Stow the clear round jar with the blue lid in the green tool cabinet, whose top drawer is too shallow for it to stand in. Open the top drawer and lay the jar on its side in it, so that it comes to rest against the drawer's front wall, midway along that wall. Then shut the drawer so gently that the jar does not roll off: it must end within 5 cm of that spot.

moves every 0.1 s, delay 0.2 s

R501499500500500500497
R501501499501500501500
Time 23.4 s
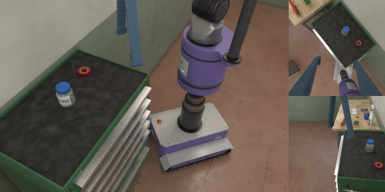C547 R487648452500600501469499595190e561513524

R501504497502499502490
R502509494504497504500
R502516491506495506488
R503521488507493509500
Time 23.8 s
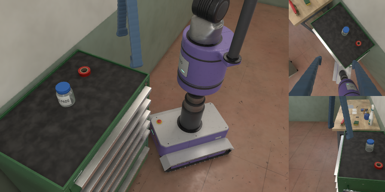C547 R488651451497600504467495594180e561514522

R503519489506494508500
R502508494503497504500
hold
hold
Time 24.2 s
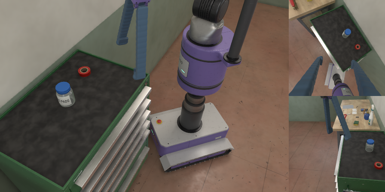C547 R488658446486598513461483590168e561515514

hold
hold
hold
hold
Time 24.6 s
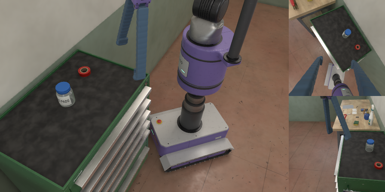C547 R488658446487598512461484591168e561515515

R501498500
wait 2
R500499500
R497501498
R492505495
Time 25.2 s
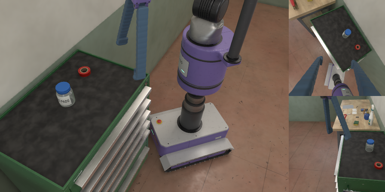C547 R488658446487598512461484591168e561515515

R486512488501499501500
R482518479502498503483
R485523468505497505500
R491525459509495508469
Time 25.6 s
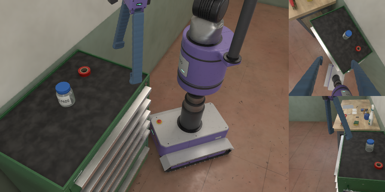C547 R482663441485598514460482590164e556518507

R499525454511493511500
R505523454512492512481
R507521458512492512500
R507523460512492512486
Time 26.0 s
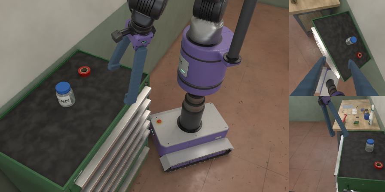C547 R481674422471591528456461581119e553530480

R506526466512492512500
R505527472512492512490
R504529477512491512500
R503531481512491512491
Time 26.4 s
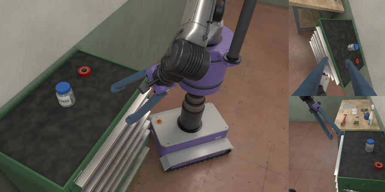C547 R483687405450576542457436564095e558548453

R503532485512492512500
R503533487512492512491
R503533489512491512500
R503532489512491512490
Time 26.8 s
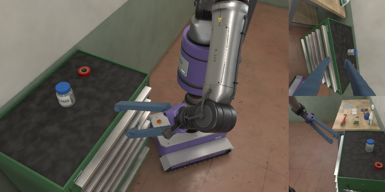C547 R484700399435559548462420547078e565569431

R503532489512492511500
R502532488512492511492
R502531489512492511500
R502529490512492511494
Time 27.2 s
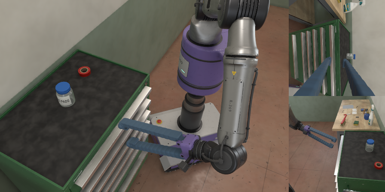C547 R485716393420535549474406524060e573596415

R497525493510493509500
R490519498507494507500
R480513507504496504500
R473509513
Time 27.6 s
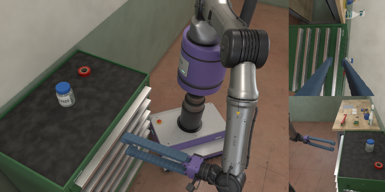C547 R484726390413519546484402510054e577620407

R471506515
R475504514500499500497
R482502510500499500497
R488502507
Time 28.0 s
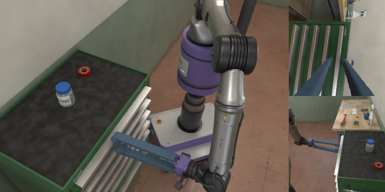C547 R472729396412517545485401508054e570621407

R494500504
hold
hold
R501498500500500500460
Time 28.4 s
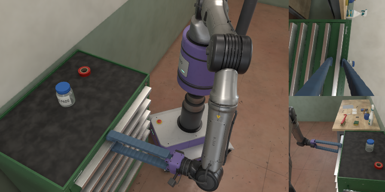C547 R468730398412517545485401508051e567621408

R501498500500500500460
R501499500500500500464
R501505500
hold
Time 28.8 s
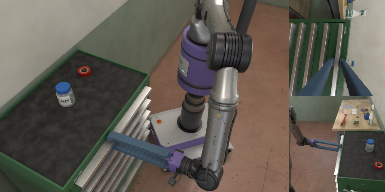C547 R468728398412516545486401507025e567620408

hold
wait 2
R504503499
R507502497
R513500494
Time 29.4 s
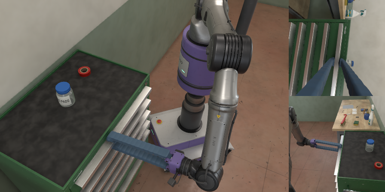C547 R468728398412516545486401507025e567621408

R520499490
R528498486
R533498484
R537498481
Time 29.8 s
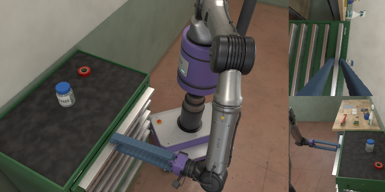C547 R475728394412516545486401507025e572622407

R540498480
R543498478
R543499478
R543499478
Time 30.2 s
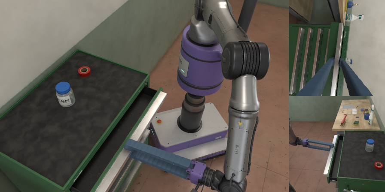C547 R492728386412515545486401507024e584628405

R542499478
R538499480
R533499482
R526499486
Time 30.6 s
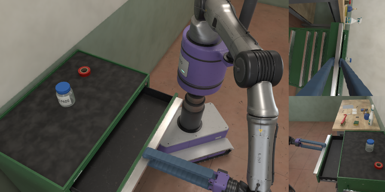C547 R510728377413516546486401507024e596636404

R521499488
R513499492
R508499495
hold
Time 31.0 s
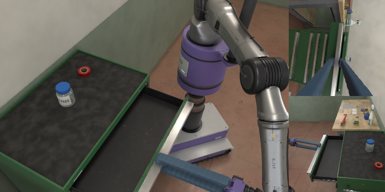C547 R520728372413516546486401507025e601641404

R501499498
hold
hold
R500499499499499498528
hold
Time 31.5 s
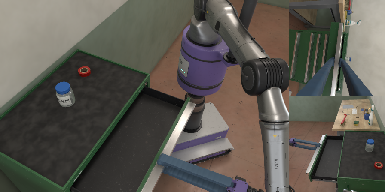C547 R521728371412516546486401507025e602642405

R500498499499499499500
hold
R502499499
R506498498
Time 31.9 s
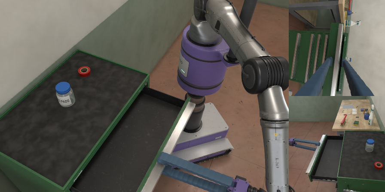C547 R521728371412517545485401508053e602640405

R513495494
R520492490501500499500
R520485490503500498500
R514477493506499497500
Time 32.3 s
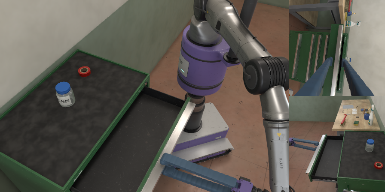C547 R526727368412518545484402508053e605642405

R506466497509499494500
R500458500512499492500
R494456504514500491500
R489460507515500490500
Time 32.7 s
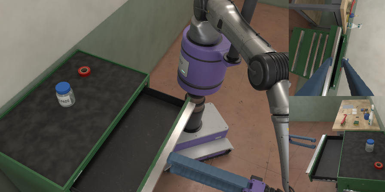C547 R529711367414520546474404492053e606632406

R483466510515500490508
R476474515515500491500
R469484518515500491514
R463491521515500490500
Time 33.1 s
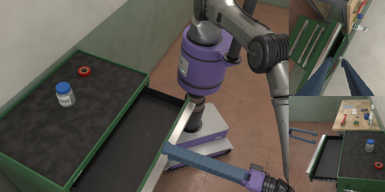C547 R522699371416522550461412473061e600617408

R459495524514500490508
R458497524514499490500
R458497524515499490508
R458497525515499490500
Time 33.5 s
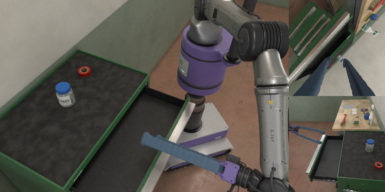C547 R505697381419522554449427454076e587608410

R457498525514500490508
R457498524514500490500
R458498524514499490508
R458497525514499490500
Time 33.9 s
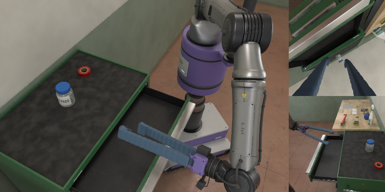C547 R485696391422522559440448440091e573604412

R458497525514499490508
R458497524515499490500
R458498525514498490509
R457499526513498490500
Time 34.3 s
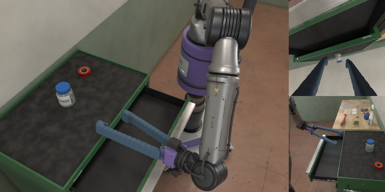C547 R466696402425520563434473430107e559602415

R458500527512499492505
R459504528510499494500
R460507529507499496500
R463510531504499497500
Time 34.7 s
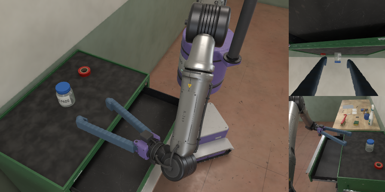C547 R445697416427518566432496426121e546601418

R467512528502499498500
R473511525
R481508519
R488504513
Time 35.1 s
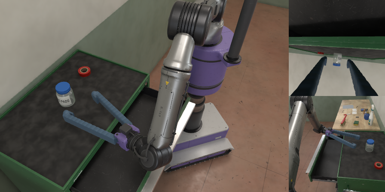C547 R432702426427517566433500426121e534602422

R494501506
hold
hold
R501498501
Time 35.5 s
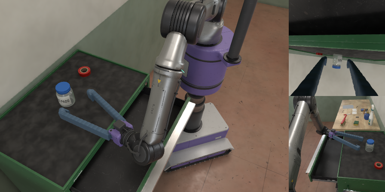C547 R429704429427517566433500426121e532602423

hold
R499499502500500500497
R497500504500500500497
R491501509500500500495
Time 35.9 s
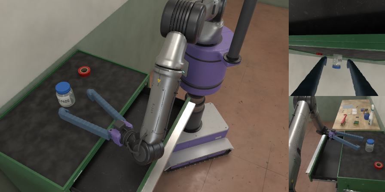C547 R428704430427518566433500426120e531602423

R485502514
R480503518500500500495
R478504519
R480504519500500500490
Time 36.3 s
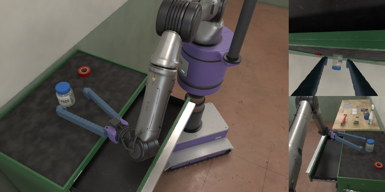C547 R422706435427517566433500426110e527602425

R482502517
R486501514500499500496
R491501510
R495500505
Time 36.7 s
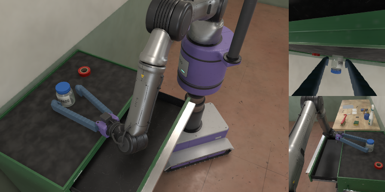C547 R414708443427517566433500426096e520602429

hold
hold
R502498500499500500460
R501498501499500500460
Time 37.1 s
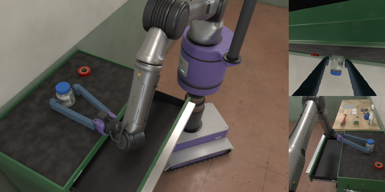C547 R412708444427517566433500426096e519602429

R501498501500500500460
R501498500500500500490
R501498500500500500490
R501498501500500500490
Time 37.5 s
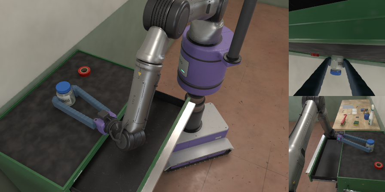C547 R412708444427518566433500426069e519601429

hold
hold
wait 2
R501494500
R503488499500501500500
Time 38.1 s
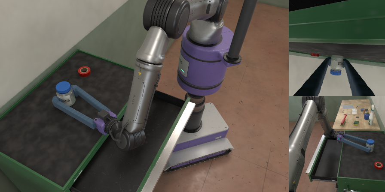C547 R412708444427518566433500426068e519601429

R506479497497502500500
R510473495494504499500
R515471493491506498500
R519474491488508498500
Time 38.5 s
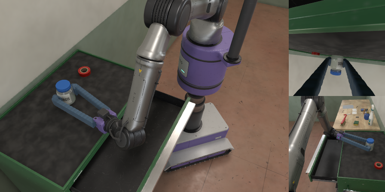C547 R415700443428521567431497427068e522594432

R524481487486509498500
R530488485485510497500
R534494482485510497500
R536497481485510497500
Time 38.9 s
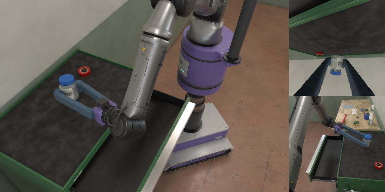C547 R425693437438537569423486438068e527581436

R537499481485510497500
R536498481485510497500
R536498482485511496500
R537499481484511496500
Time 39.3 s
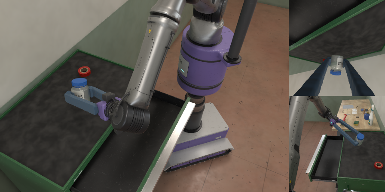C547 R440692429449555566415476454068e532573439

R536499481484510496500
R537498481484510496500
R537498481484510496500
R536499481484510496500
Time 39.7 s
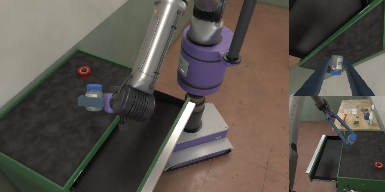C547 R454693421459569560409472470068e537564444

R536499481484510496500
R536499482484510496500
R536498481484510495500
R536498481484510495500
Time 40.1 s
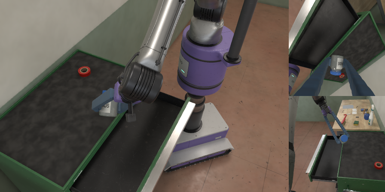C547 R470693413470583547405471490068e541553452

R534501482484510495500
R532504483484510496500
R528508485484510496500
R525512487484510496500
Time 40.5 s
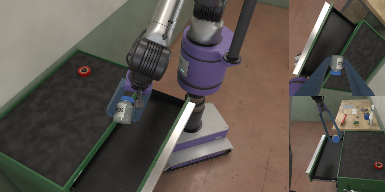C547 R485694404479593530404476510068e546543462

R521517490484509496500
R518521491484509496500
R514526493484509496500
R511529494485509496500
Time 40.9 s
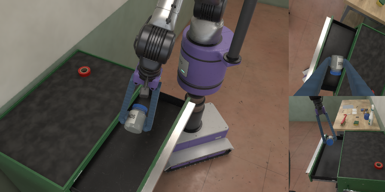C547 R496701399486599510405484528068e548536471

R507528496486508496500
R504524499489506497500
R502517500493504499500
R502510500496503499500
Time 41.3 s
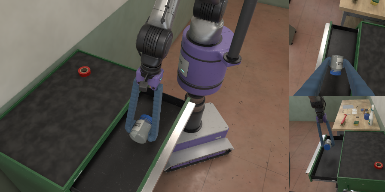C547 R500715396492599488410497543068e545534476

R502504501
R501500501499500500500
hold
hold
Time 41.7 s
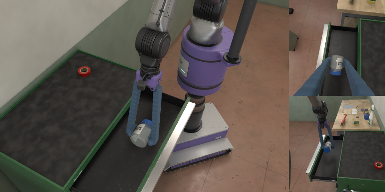C547 R500718396492598484411500546068e544534476

R500503500
R500510500
R501518500
R501525500
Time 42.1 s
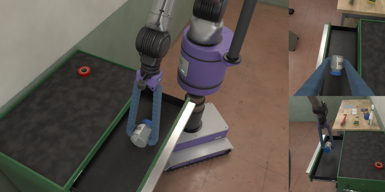C547 R500720396492598484411500546068e544535475

R501528499
R501527499
R501520500
R501514501
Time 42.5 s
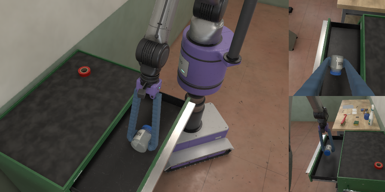C547 R501732395492598484411500546068e540541468

R501510501
R500507500500500500514
R500503500
hold
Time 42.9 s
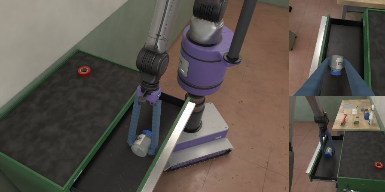C547 R501738395492598484411500546069e538544465

hold
hold
R501498501499500499500
R501497501499500497500
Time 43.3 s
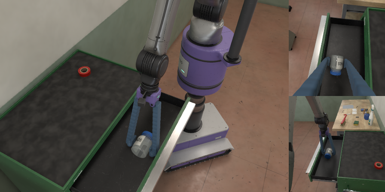C547 R501738395492598484411500545083e538544465

R499495501497500494500
R499495501496500491504
R500493502495500489500
R501492501493500487500
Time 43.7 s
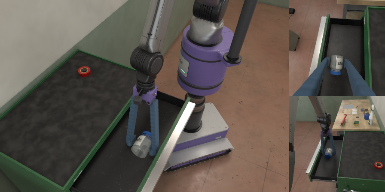C547 R501737396500598481411509545084e533544468

R500491500492500485506
R500490500492500484500
R501490499492500484505
R501490499492500486500
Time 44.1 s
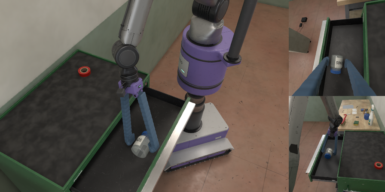C547 R501734396520593471416532544093e520547474

R502491499493500489503
R507493497495499492500
R511493495497500495500
R513495495499500497500
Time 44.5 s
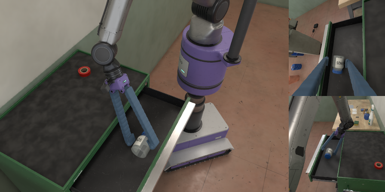C547 R502730395535586462422549539101e510551477

R513496495
R512496494
R511496495
R509496496
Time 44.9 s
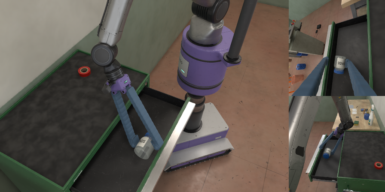C547 R508728392538584462424552539101e512551476

R507496497
R507497498
R505497498
R503498499
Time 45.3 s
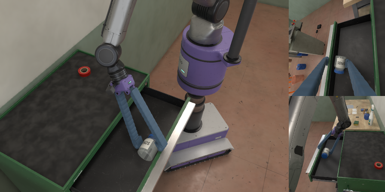C547 R510728391537584462424552539101e514550475

hold
hold
hold
R498495502
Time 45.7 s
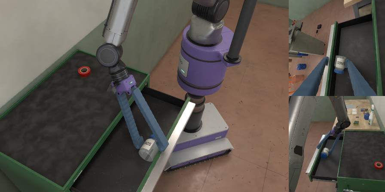C547 R511727390538584461424552539101e514550475

R496491503500500501500
R496486502501500503500
R498483501503500505500
R501478500506501509500
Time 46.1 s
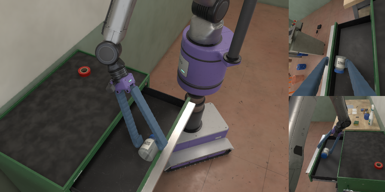C547 R509724391536585462423550539101e516547477

R504473499508501512500
R508474496509500514500
R509480493510500514495
R510489490510501514500
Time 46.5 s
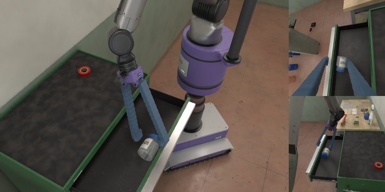C547 R511715391521593471417533544101e532537480

R512496487509501514492
R515500486509501514500
R516501486509501514500
R516502485509501514496
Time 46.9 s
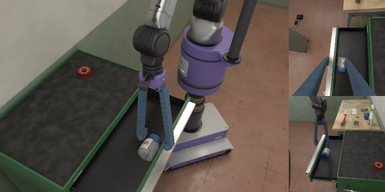C547 R515712386501599485413508548090e549535473

R516502486509501514500
R516502485509501515495
R516502485510500516500
R516502485510500516495
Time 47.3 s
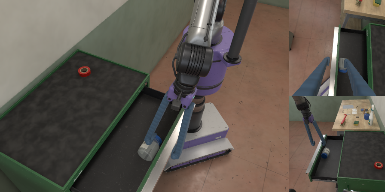C547 R522714379479598499414482549081e563540460

R515503485509501516500
R513503486509501516496
R512504487509501516500
R511506489510501516496
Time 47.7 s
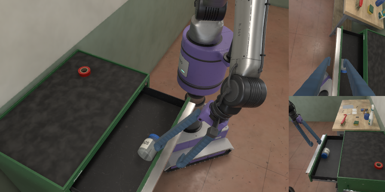C547 R529715371454588515424453544072e578554443

R508506491510500516500
R506508492510500516496
R504509493510500516500
R502510494510500516497
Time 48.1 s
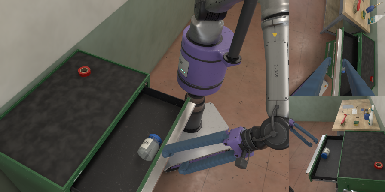C547 R532717367438574526436433537065e591575426

R500511496509500516500
R499511497509500516496
R498511498509500516500
R497512498510500515497
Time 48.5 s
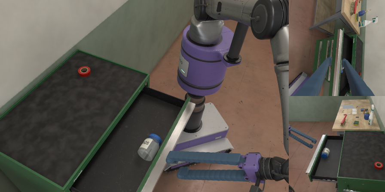C547 R533722364423551537456414526058e601602413

R494511501510500515500
R490510503510500515500
R484507508509500514500
R479505511507499512500
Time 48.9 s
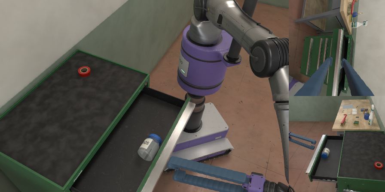C547 R530726364415529544475404514055e605631406

R479504512505499508500
R484503510503500505497
R487502508
R489501506
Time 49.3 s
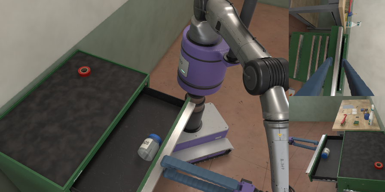C547 R523728368413518545485402508054e603643405

hold
R499499501
R501500500500500500460
R500499501500500500460
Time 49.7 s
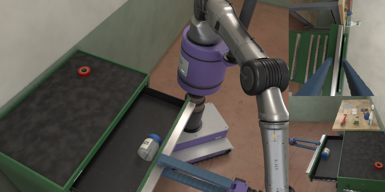C547 R520728369412517545485401508052e601642404

R500499500500500500464
hold
hold
hold
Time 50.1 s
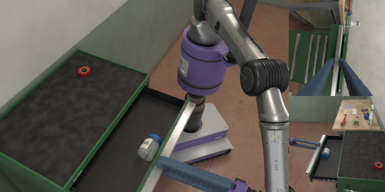C547 R520728369412516545486401508025e601643404

R499499501
R497499502
R494499503
R491499505
R488499507
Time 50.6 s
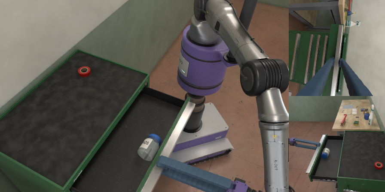C547 R519728370412516545486401507024e601642404

R485499508
R482499510
R480499511
R477499512
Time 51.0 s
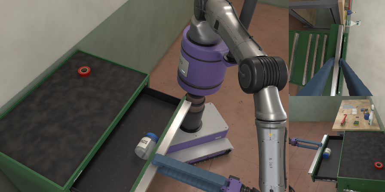C547 R512728373412516545486401507024e598638404

R476499513
R476499514
R476499513499501498500
R477499513
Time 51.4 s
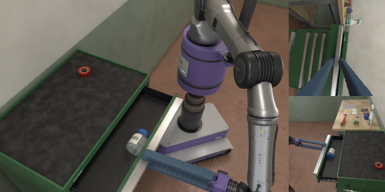C547 R502728378412515544486401507024e591633405

R478499513
R479499512
R481499511
R481499511
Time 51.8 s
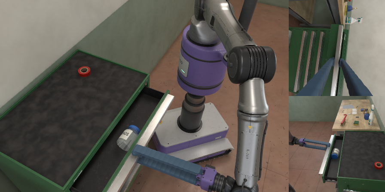C547 R493728383412516544486401507024e585629405

R481499511
R483499510
R484499510
R485499510
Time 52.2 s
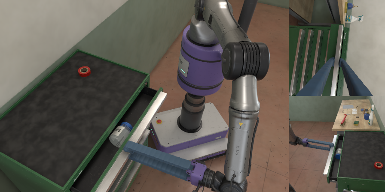C547 R485728387412516544486401507024e579626406

R485499509
R486498509
R487498508
R488498508
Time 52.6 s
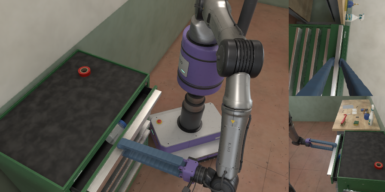C547 R478728390412516544486401507024e575623406

R490498507
R490498507
R491498507
R492498506
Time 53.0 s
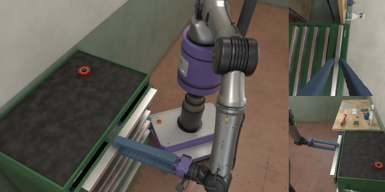C547 R473728393412516544486401507024e571622407

R493498506
R494498505
R495498505
R497498504
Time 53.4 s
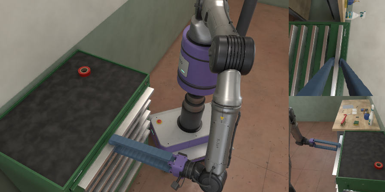C547 R470728394412516544486401507024e569621407

R498498503
R499498503
R500498502
R500498502
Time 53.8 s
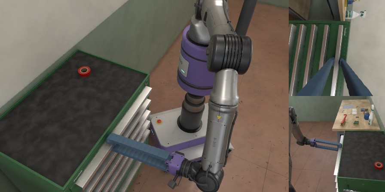C547 R468728396412516544486401508024e567621408

R499498502
hold
hold
hold
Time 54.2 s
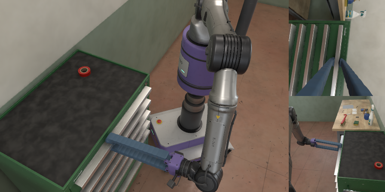C547 R467728396412516545486401508024e567621408

R500498502499500499529
hold
hold
hold
R501497499
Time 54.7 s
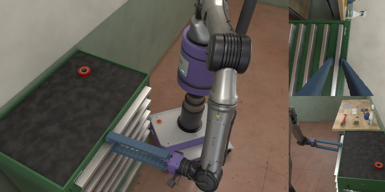C547 R468729396412517544485401508053e567620408

R505496497
R514495493
R524493488
R531488484500500500527
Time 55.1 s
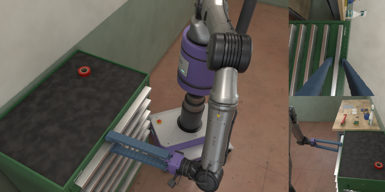C547 R469728395412517544485402508054e569620408

R537482482
R539477480500501500540
R540474480500501500534
R536475482501500501537
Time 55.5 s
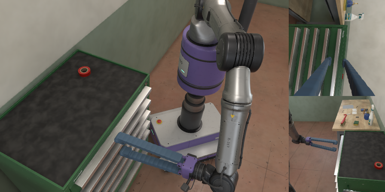C547 R485721387412518544484402509096e579618407

R530478485501500501500
R522485489500500501510
R514490493
R508494496
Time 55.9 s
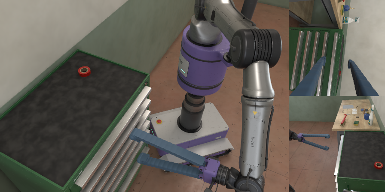C547 R498713380412518544484402508138e588615408

hold
R500498501
hold
hold
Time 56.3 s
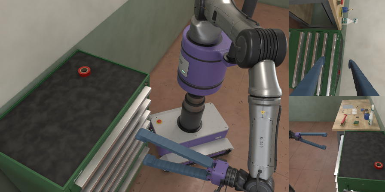C547 R501711379412517544485402508140e590616408

hold
hold
hold
hold
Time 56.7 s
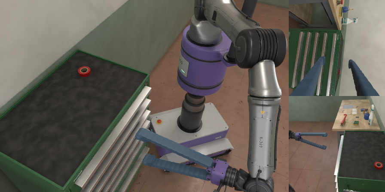C547 R501711379412517544485401508140e590616408

hold
hold
hold
hold
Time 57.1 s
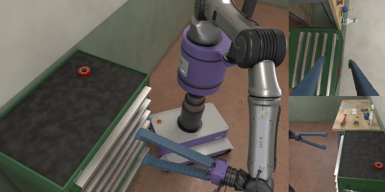C547 R501711379412517544485401508140e590616408

done
